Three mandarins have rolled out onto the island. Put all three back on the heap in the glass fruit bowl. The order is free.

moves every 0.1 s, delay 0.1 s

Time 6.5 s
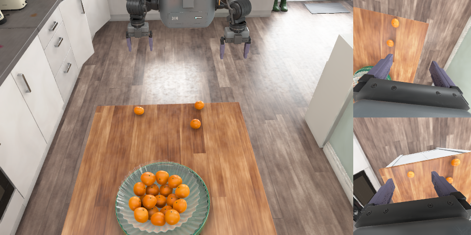C544 R453679561500600500600500503094e400592613 L561667522500600500600500503094e591593592

hold
B500499502
B500498508
B501496515
B502493523
B503491530
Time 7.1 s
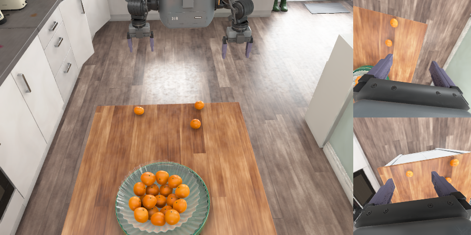C544 R455679559500600500600500506094e401592611 L565667523500600500600500506094e592593593

B503489537
B503487544
B504485550
B504483556
B505482561
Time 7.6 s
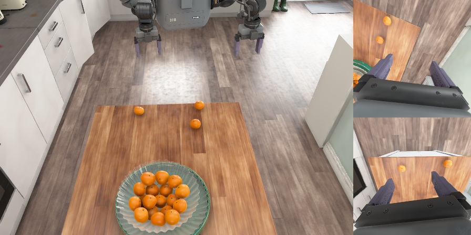C544 R465679548500600500597500522094e403592592 L579667531500600500597500523094e595593604

B505481566
B506480571
B506478575
B507477577
B507477579
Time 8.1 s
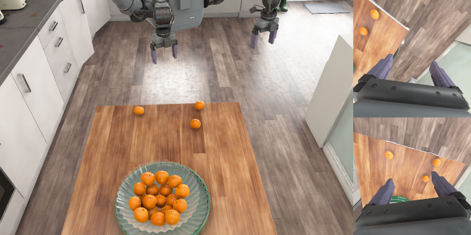C544 R486679536500600500588500548094e414592562 L601667549500600500588500548094e596593623

B507477580
B507476582
B507476582
B507476581
B507477580
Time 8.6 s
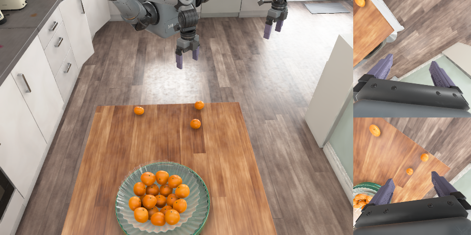C544 R513679528500600500569500573094e437592531 L618667577500600500569500573094e591593646

B507478578
B507478576
B506479573
B505480568
B505481564
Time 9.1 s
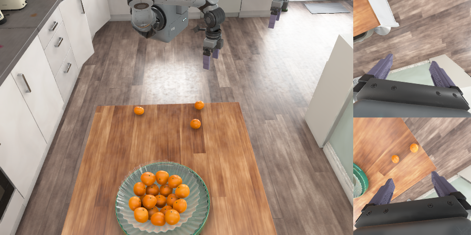C544 R540679530500600500545500589094e466592510 L626667606500600500545500589094e580593665

B505482559
B504484553
B504487547
B503489541
B502490534
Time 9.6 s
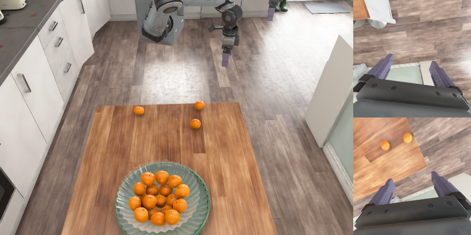C544 R558679535500600500525500597094e491592500 L626667628500600500525500597094e569593676

B502492527
B502494519
B501496512
hold
hold
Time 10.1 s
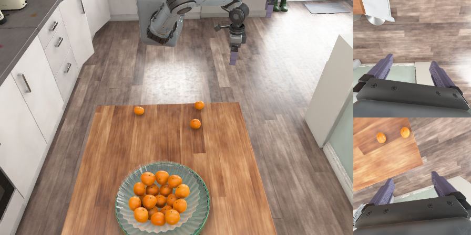C544 R565679538500600500517500598094e503592497 L625667636500600500517500598094e563593680

hold
hold
R493508494501502501484
R486517488501504502500
R481525483501505502500
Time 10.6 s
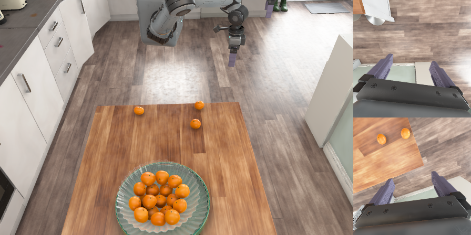C544 R562682536499600501520499598094e502593496 L625667636500600500517500598094e563593680

R479530481502505502500
R478534479502506503500
R477536479502507503500
R477537479502507503500
R477537479502506503500
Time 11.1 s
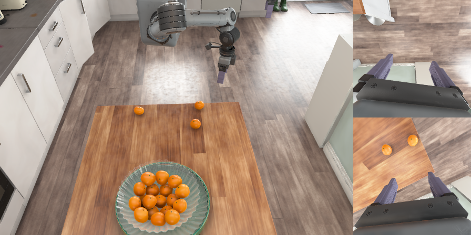C544 R551700525494600505531497595078e496605485 L625667636500600500517500598094e563593680

R477537480501506503500
R476537480501507503500
R477537480502507502500e480538483
R477537480502506502500e478533486
R476537481502506503500e480525491
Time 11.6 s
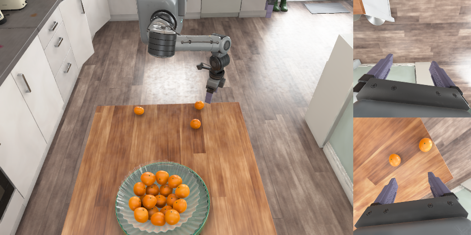C544 R538720514490599510543495590078e486623474 L625667636500600500517500598094e563593680

R477536481501506503500e483521494
R478534483501506503500e486516496
R480530485502507503500e486516497
R484524488501506502500e489514498
R488518493501504501500
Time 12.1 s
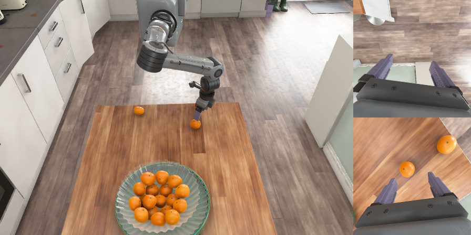C544 R526739505486598515554495584078e477634471 L625667636500600500517500598094e563593680

R493510496500502501500
hold
hold
hold
R497511503
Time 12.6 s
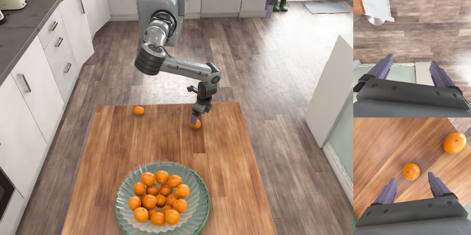C544 R523743503485598516556495583078e475637470 L625667636500600500517500598094e563593680

R495523506
R495527507e501522497
R496524505500500500487e509508499
R498519503e510501499
R499513502e507499499
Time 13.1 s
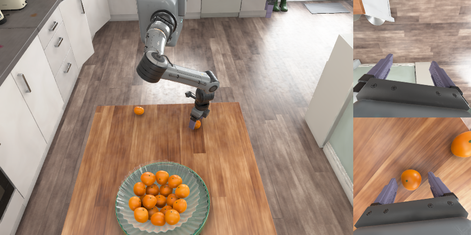C544 R521753506485598516556495583078e476644469 L625667636500600500517500598094e563593680

R499506501
R500502501
hold
R500500500500500500484
hold
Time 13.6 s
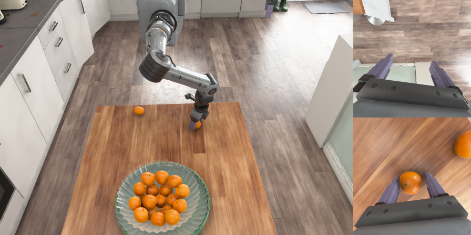C544 R521757506485598516556495583059e479644469 L625667636500600500517500598094e563593680

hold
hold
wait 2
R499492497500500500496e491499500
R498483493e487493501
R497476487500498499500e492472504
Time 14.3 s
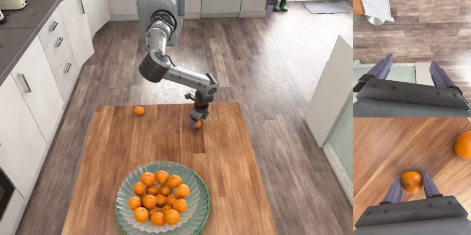C544 R521755506485598516556495583051e477644469 L625667636500600500517500598094e563593680

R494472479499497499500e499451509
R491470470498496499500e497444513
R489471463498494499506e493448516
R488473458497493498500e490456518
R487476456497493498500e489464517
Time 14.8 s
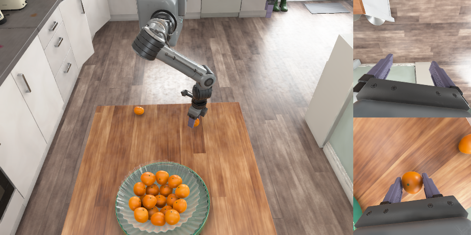C544 R517741492486598512550496587051e474620475 L625667636500600500517500598094e563593680

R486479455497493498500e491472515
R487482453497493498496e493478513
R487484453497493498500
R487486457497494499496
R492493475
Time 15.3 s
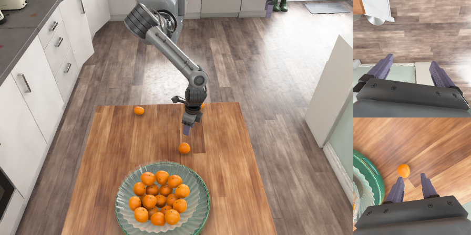C544 R510729467489599506538499593043e469606483 L625667636500600500517500598094e563593680

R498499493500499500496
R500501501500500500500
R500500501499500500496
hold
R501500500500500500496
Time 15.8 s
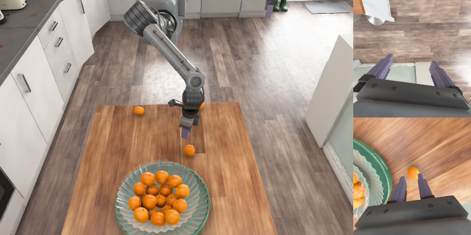C544 R508727461489599504535500594031e468604484 L625667636500600500517500598094e563593680

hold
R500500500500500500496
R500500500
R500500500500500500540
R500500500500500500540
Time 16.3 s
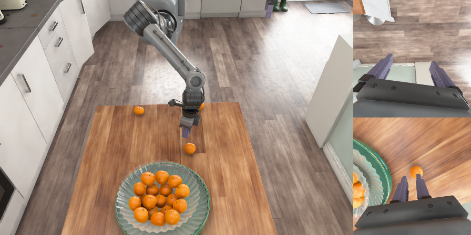C544 R508727461489599504535500594023e468604484 L625667636500600500517500598094e563593680

R500500500500500500540
R500500500500500500540
R500500500500500500540
R500500500500500500540
R500500500500500500528
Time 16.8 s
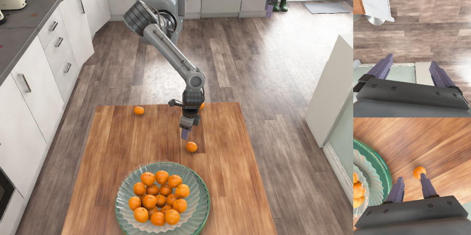C544 R508727461489599504535500594050e468604484 L625667636500600500517500598094e563593680

hold
hold
hold
hold
hold
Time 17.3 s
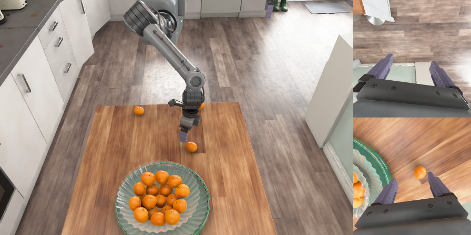C544 R508727461489599504535500594077e468604484 L625667636500600500517500598094e563593680

hold
hold
R505508503499498498500
R510517507499497496500
R512524510499497495500
R512526510499496495500
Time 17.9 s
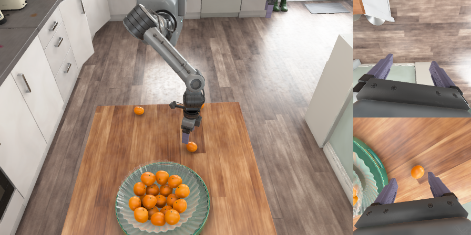C544 R511732463493600502532500595078e468607482 L625667636500600500517500598094e563593680

R511524509499496496500
R508518506498497496500
R505509503499498497500
hold
hold
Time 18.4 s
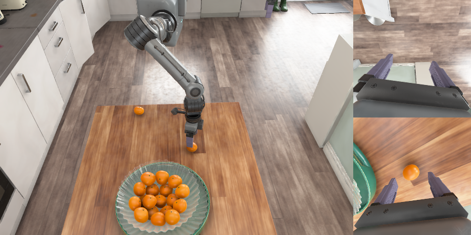C544 R515742466500600500527500596078e468615478 L625667636500600500517500598094e563593680

hold
R500513500
R500525500499499499500
R500529500
R499526499500500500489
R500520500
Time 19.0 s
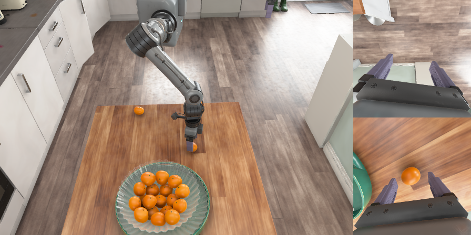C544 R515751466500600500526500597078e469622475 L625667636500600500517500598094e563593680

R500513500
R500506500
hold
hold
R500500500500500500484
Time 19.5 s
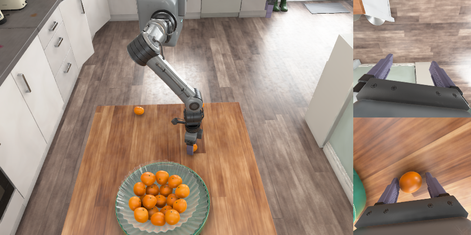C544 R515757466500600500526500597067e470628473 L625667636500600500517500598094e563593680

hold
hold
hold
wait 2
R499491498500500500496
R499481496
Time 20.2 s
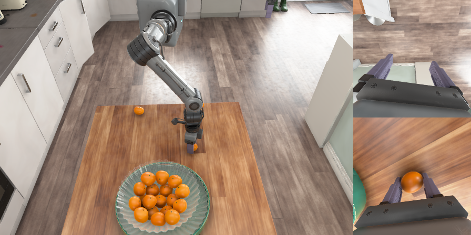C544 R515757466500600500526500597052e470628473 L625667636500600500517500598094e563593680

R497470490499499500500e500469511
R494464485499498500500
R492460477499497500500
R489460471498496501500
R487463465498496501500
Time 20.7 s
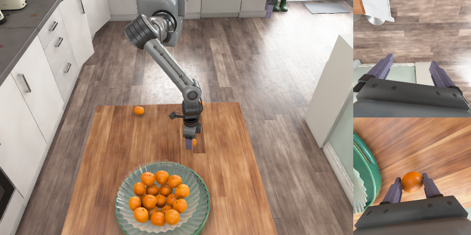C544 R513740459500600498523501597052e468612479 L625667636500600500517500598094e563594680

R485468461498496500500
R484473457498496500506
R484477455498496500506
R483481454498496501500e506497501
R482485453498496501506e509501497
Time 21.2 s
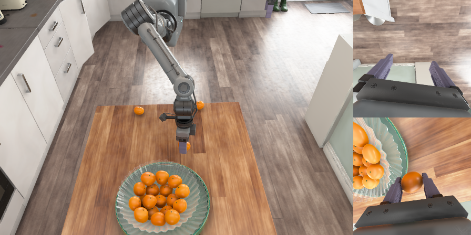C544 R505723437500600495516505599050e466603485 L625667636500600500517500598094e563594680

R482489452498496500500e508507494
R482492451497496500500
R482496451497496500500
R482500451497496500500
R483505455497496500500
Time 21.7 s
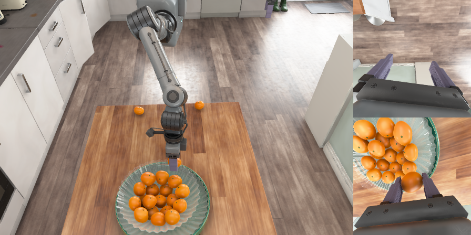C544 R495718410500600491508509599050e471609481 L625667636500600500517500598094e563593680

R486509460498496501500
R489512469498497501500
R493511478498498500500
R497507489
R499502497499499500500
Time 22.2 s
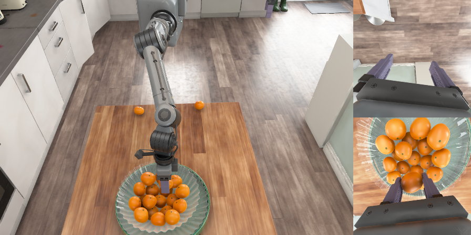C544 R488722391500599488501512599050e476624473 L625667636500600500517500598094e563593680

hold
R500500500
R500503500
R499514499501501500500
R498527497
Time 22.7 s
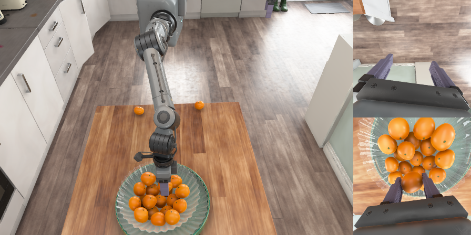C544 R488723390501599487500513599050e475625473 L625667636500600500517500598094e563593680

R498533496
R500531496
R501525496
R500520497
R500514498
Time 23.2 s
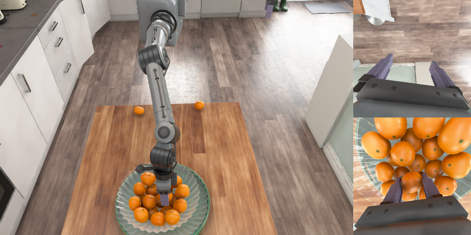C544 R487739388500599488501512599050e477638470 L625667636500600500517500598094e563593680

R500508499500500500510
R500503499500500500507
hold
R500501500
hold
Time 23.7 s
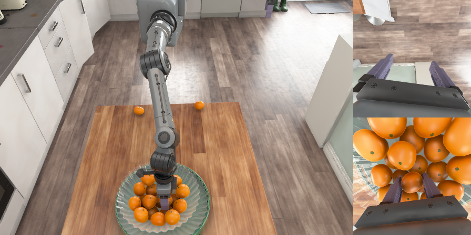C544 R487743387500599488501512599057e478642470 L625667636500600500517500598094e563593680

hold
hold
R501490501
R501479504
R499472509e494466506
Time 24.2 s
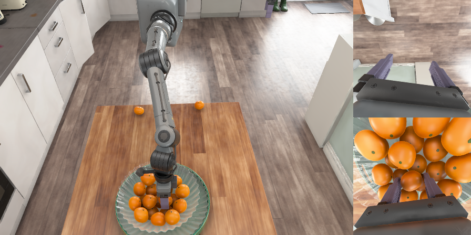C544 R487740388500599488501512599057e478641470 L625667636500600500517500598094e563593680

R495471517501499500521e493458509
R490474529501497500500e486452514
R486479540501494499500e480451519
R483487548503491498500e479456521
R483492550503489497500e481463521
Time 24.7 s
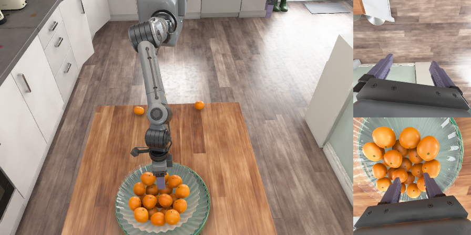C544 R482727403502599489494511599065e471617476 L625667636500600500517500598094e563593680

R484495550503488497500
R484497550504487497500
R485499550504487497500
R485501550503487498500
R484502550503487498500
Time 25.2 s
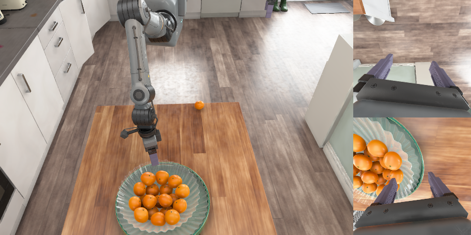C544 R473725431510599496472507596078e461600488 L625667636500600500517500598094e563593680

R484503550503487497500e496484515
R484504551503488497500e502486513
R484504550503488497500e502488511
R484505550503488497500
R484506550503488498500
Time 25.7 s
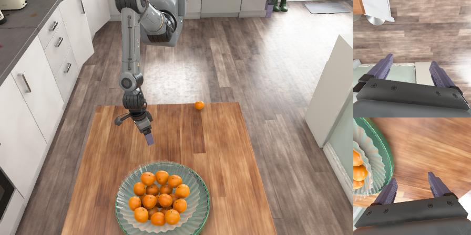C544 R464727459515599503450504587078e460592496 L625667636500600500517500598094e563593680

R485507550503487498500
R484507549503487497500
R483508550503488497500
R484509550503488497500
R485510550503487497500e509509487
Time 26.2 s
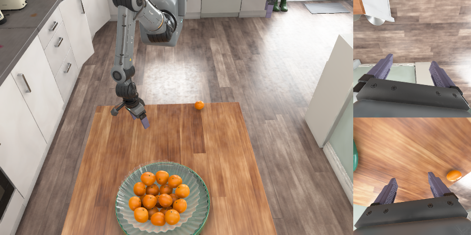C544 R455731486518598512432503573078e458589499 L625667636500600500517500598094e563593680

R485511550503487498500e511514482
R485512550503488498500e501517484
R485513549503488497500
R486513545503488497500
R488512541503488498500
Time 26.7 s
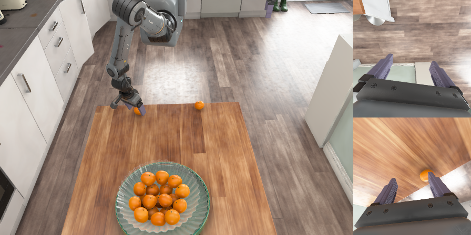C544 R446737513519596522416504555078e458597491 L625667636500600500517500598094e563593680

R491511533503489498500
R494510524502491498500
R497506513
R499502505
hold
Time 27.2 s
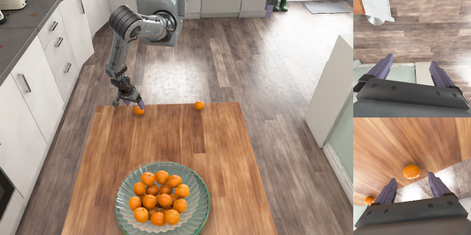C544 R443742527518594528409505542078e455608484 L625667636500600500517500598094e563593680

hold
R503512504
R506524507
R507527509e498535483
R505524507500499501490e506536483
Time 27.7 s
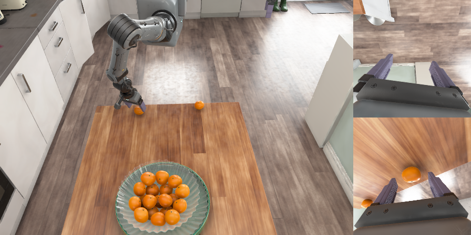C544 R444749529518594528409505542078e453615481 L625667636500600500517500598094e563593680

R503519506e506529487
R503513504500500500500e504521492
R501506502e503511496
hold
hold
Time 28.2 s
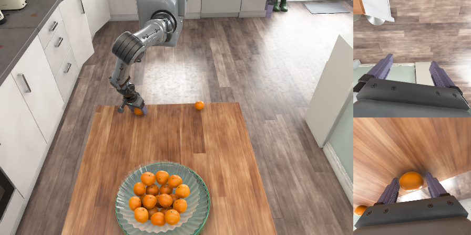C544 R446756532517594528409504541068e455628475 L625667636500600500517500598094e563594680

R500500500500500500484
hold
hold
hold
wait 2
R501492496500500500496e505489501
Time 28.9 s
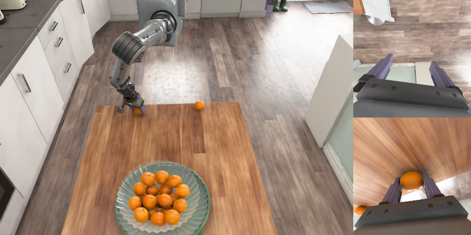C544 R446756532517594528409504541054e455628475 L625667636500600500517500598094e563594680

R502483491e510478504
R504476481499499500500e512463510
R506472473498498500500
R509472464498497501500
R511474458497496501506
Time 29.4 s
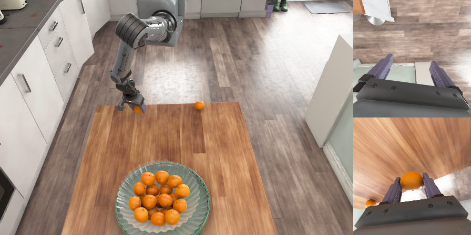C544 R448745522517595527408505540053e460613480 L625667636500600500517500598094e563593680

R511476455497496501500
R511479453497497501506
R512482452497496501500
R512484451496496501500
R512486451496496502500
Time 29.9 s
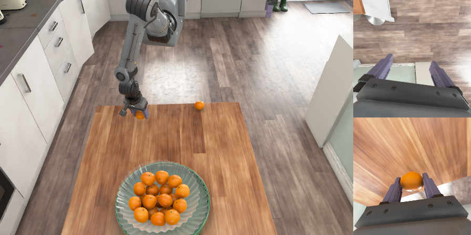C544 R455733496512597522405505532052e470594491 L625667636500600500517500598094e563593680

R512487451496496501500
R512488451496496501500
R512489450496496501500
R513490450497496501500
R512491450497496501500
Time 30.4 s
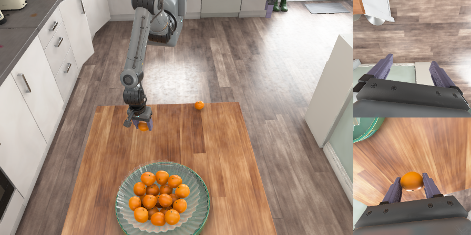C544 R462726469508598516403504524052e474590494 L625667636500600500517500598094e563593680

R512492450496496502500
R512493450496496502500
R513493449496496501500
R513494449496496501500
R512496449496496501500
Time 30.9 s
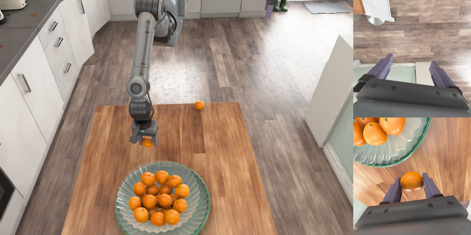C544 R469722441505599510401503516052e476595490 L625667636500600500517500598094e563593680

R512497449496496501500
R512498449496496501500
R513499450496496502500
R512502453496496502500
R510503458496497501500
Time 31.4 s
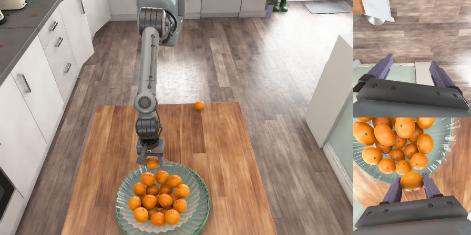C544 R475721416502600505400501509052e478607481 L625667636500600500517500598094e563593680

R508504467497497501500
R506505476497497501500
R503504487
hold
hold
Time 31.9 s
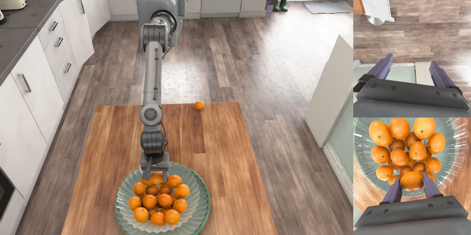C544 R479723399500600500400500504052e480619475 L625667636500600500517500598094e563593680

hold
R501513500500496500500
R502526500500493500500
R502532501500495500500
R501530500500498500500
R500525499
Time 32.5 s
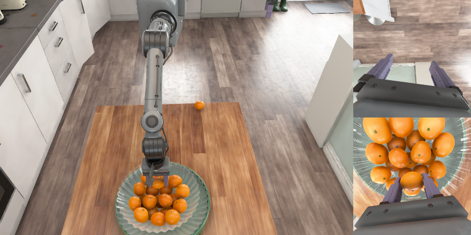C544 R480732400500600500400500497052e480625473 L625667636500600500517500598094e563593680

R500519500
R500512500
R500508500500500500510
R500504500500500500506
R500501500
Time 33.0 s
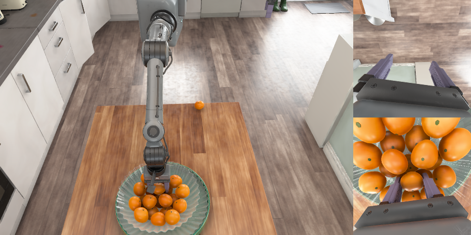C544 R480742400500600500400500497052e480632471 L625667636500600500517500598094e563593680

hold
hold
hold
hold
hold
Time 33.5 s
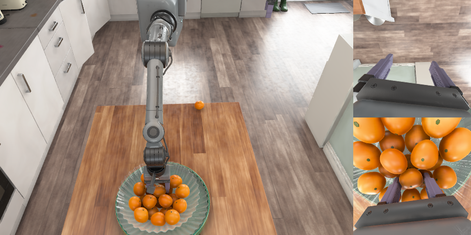C544 R480742400500600500400500497058e480632471 L625667636500600500517500598094e563593680

R500490500
R501479501
R504471507
R507469517500500500520
R511474530501499500500
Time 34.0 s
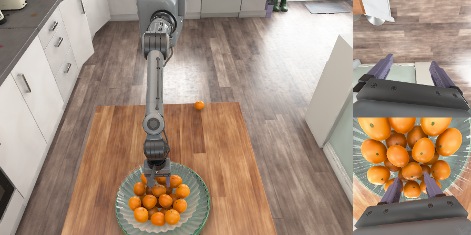C544 R481733402500600500400500497058e481625473 L625667636500600500517500598094e563593680

R515480542502497501500e516459520
R518487548503496501500e520463521
R520492550503495501500
R520496551503495501500
R519499551503495502500
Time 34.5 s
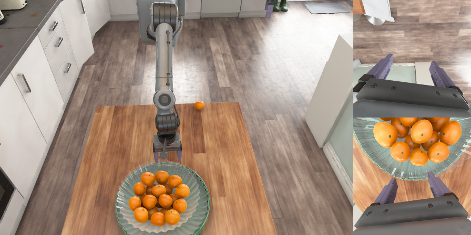C544 R490724426499600503400499490078e489604484 L625667636500600500517500598094e563593680

R519500551503495502500
R520502550503495501500e502483516
R519503550504495501500e487485511
R518503550504494501500e480489506
R519504550503494501500e477494502
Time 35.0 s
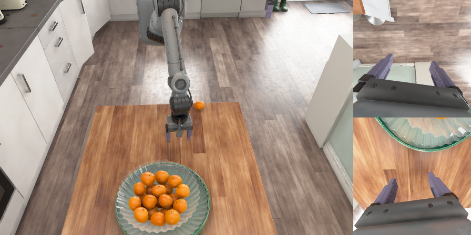C544 R500725454495600508402497481078e491593493 L625667636500600500517500598094e563594680

R519506550503495502500e475501497
R519506550503495502500e475507492
R519506550503495501500e477513487
R519507550503495501500e481519483
R518508550503495501500e496519485
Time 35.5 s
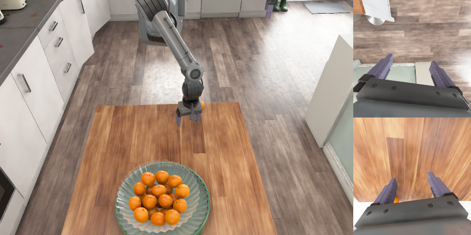C544 R511728482492599512405496470078e478594491 L625667636500600500517500598094e563593680

R518509549503495501500
R518510549503495502500
R518510550503495502500
R518511550503495501500e531520489
R518512549503495501500e538520493
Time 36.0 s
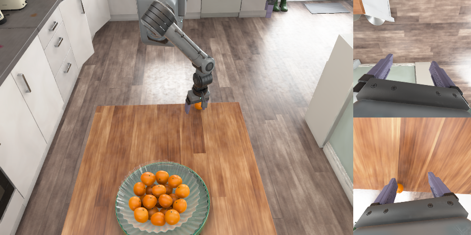C544 R520733510487598516408495461078e484604483 L625667636500600500517500598094e563593680

R518513548503495501500e545519498
R516513545503495501500e547515504
R514513540503495501500e546512509
R511512533503496500500
R507509524502497500500
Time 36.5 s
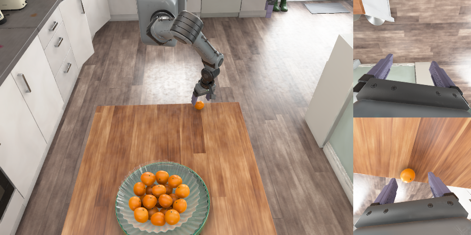C544 R529740534483597519412494452078e508613484 L625667636500600500517500598094e563593680

R504505512501498500500
hold
hold
R500500500
R500502501
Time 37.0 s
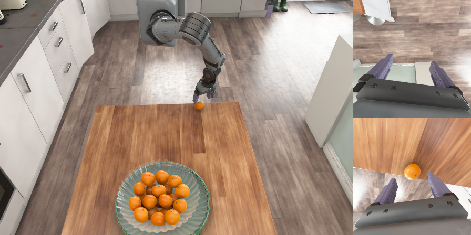C544 R530742539483596520414495450078e516616486 L625667636500600500517500598094e563593680

R497512503
R495522505
R495526506
R496525505501500500487
R497519504
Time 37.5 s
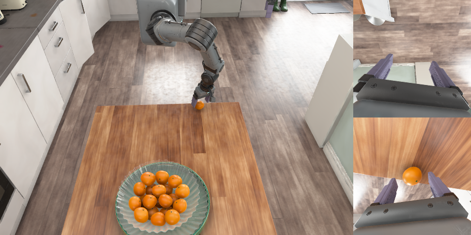C544 R528752541482596520414495450078e522622487 L625667636500600500517500598094e563593680

R497512503
R499506501
R500502500
hold
R500500500500500500484
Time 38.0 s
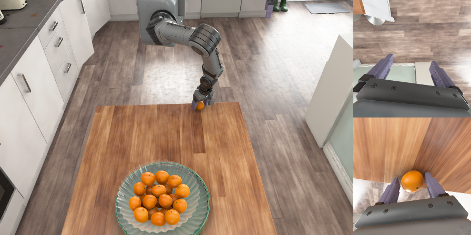C544 R527757542483596521414495450065e525627487 L625667636500600500517500598094e563593680

hold
hold
hold
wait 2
R498492495500500500496
R496484488
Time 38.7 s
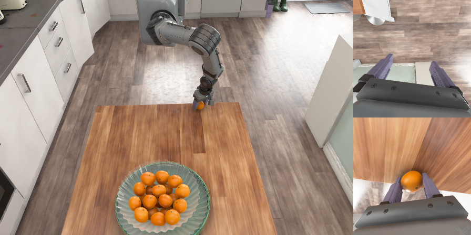C544 R527756542482596521414495450051e525627487 L625667636500600500517500598094e563593680

R493478477498500499500
R490475468497500499500
R486476460497500499500e451476489
R484478455496500499506e449476493
R484479453496500499500e451475499
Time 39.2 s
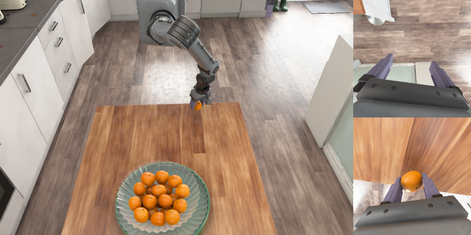C544 R522744525485597518413495450050e505617481 L625667636500600500517500598094e563593680

R484481452496499499506e459474506
R484483450495499498500e466473511
R484484449495500498500e472474514
R483486449496500499500e477477514
R483487449496500499500e482481514
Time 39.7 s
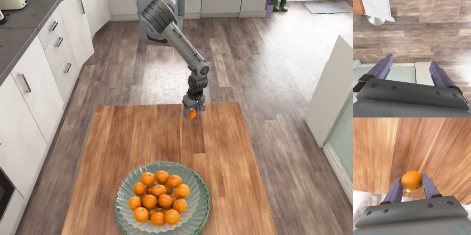C544 R513734498488599510414494450049e483603484 L625667636500600500517500598094e563593680

R483487450496500498506e485484513
R483488449496500498500
R483489449495500499500
R483489449495500499500
R483490449496500498500
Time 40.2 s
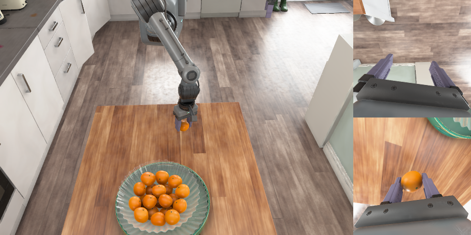C544 R505728473491600503413494450049e474595490 L625667636500600500517500598094e563593680

R483491449496500498500
R484491449495500499500e499502499
R484492448495500498500e501504497
R483492448496500498500e499507494
R483493449496499498500
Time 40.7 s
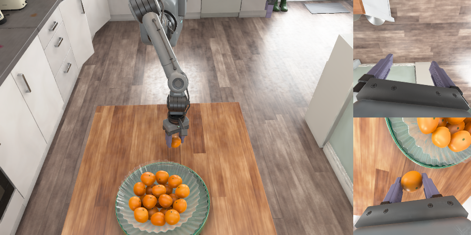C544 R495723441495600495413493451049e472595490 L625667636500600500517500598094e563594680

R483494449496499498500
R483495448495500499500
R483496448495500499500
R483497449496500498500
R484498452496500498500
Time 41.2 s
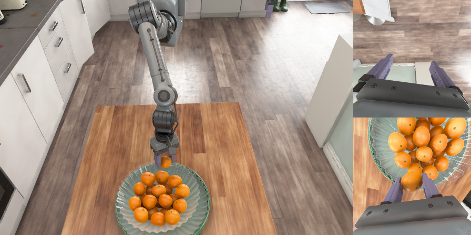C544 R485720413498599488413492451049e471603484 L625667636500600500517500598094e563593680

R486500457495500499500
R489502466496500499500
R493502475497500499500
R496501487
R499500496
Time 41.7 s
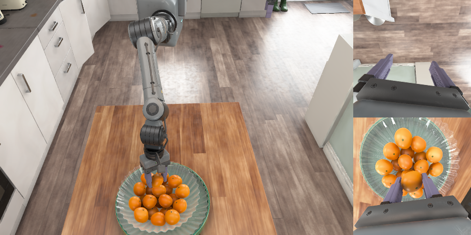C544 R479720393500598482413491451049e471615477 L625667636500600500517500598094e563593680

R500500500499500500500
hold
hold
R502512497
R503524494
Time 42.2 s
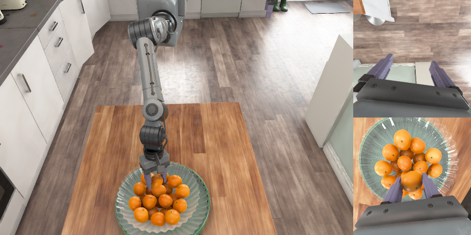C544 R479721393500598481413491451049e471615477 L625667636500600500517500598094e563593680

R502528494
R501523494
R500517496
R500511498500500500510
R500505499500500500507
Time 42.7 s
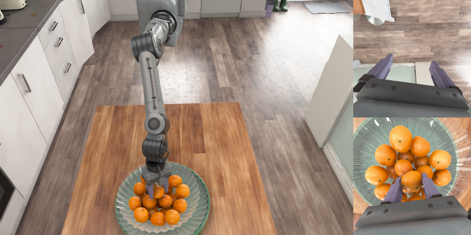C544 R480733390500598481413491451049e472626473 L625667636500600500517500598094e563593680

hold
hold
hold
hold
hold
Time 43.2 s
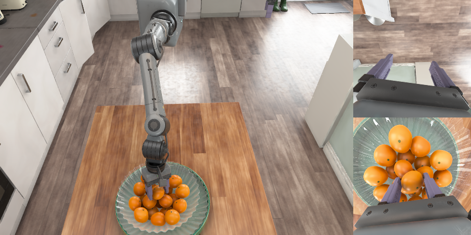C544 R480734390500598481413491451056e472627473 L625667636500600500517500598094e563593680

hold
R500490502
R500478504
R500467508
R500463514500500500538
R500463520
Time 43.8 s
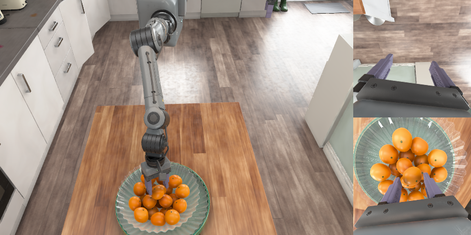C544 R480726392500598481413491451056e471619475 L625667636500600500517500598094e563593680

R499468526
R499477527
R500487524
R500494514
hold
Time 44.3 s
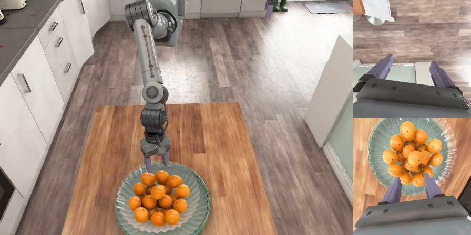C544 R480711405500598480413490451056e468602486 L625667636500600500517500598094e563593680

R500500500
hold
hold
hold
hold
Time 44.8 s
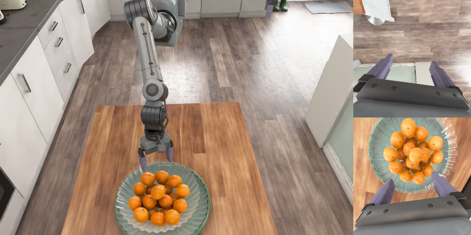C544 R480710406500598481413491451094e467601486 L625667636500600500517500598094e563593680

hold
hold
hold
hold
hold
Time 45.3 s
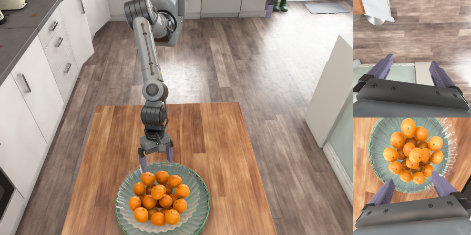C544 R480710406500598481413491451094e468601486 L625667636500600500517500598094e563593680

hold
hold
hold
hold
hold
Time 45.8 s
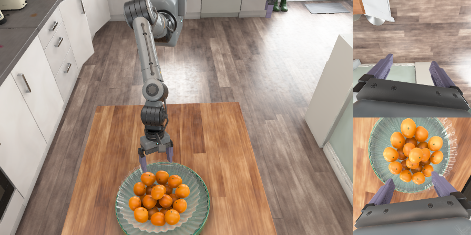C544 R480710406500598481413491451094e468601486 L625667636500600500517500598094e563593680

done
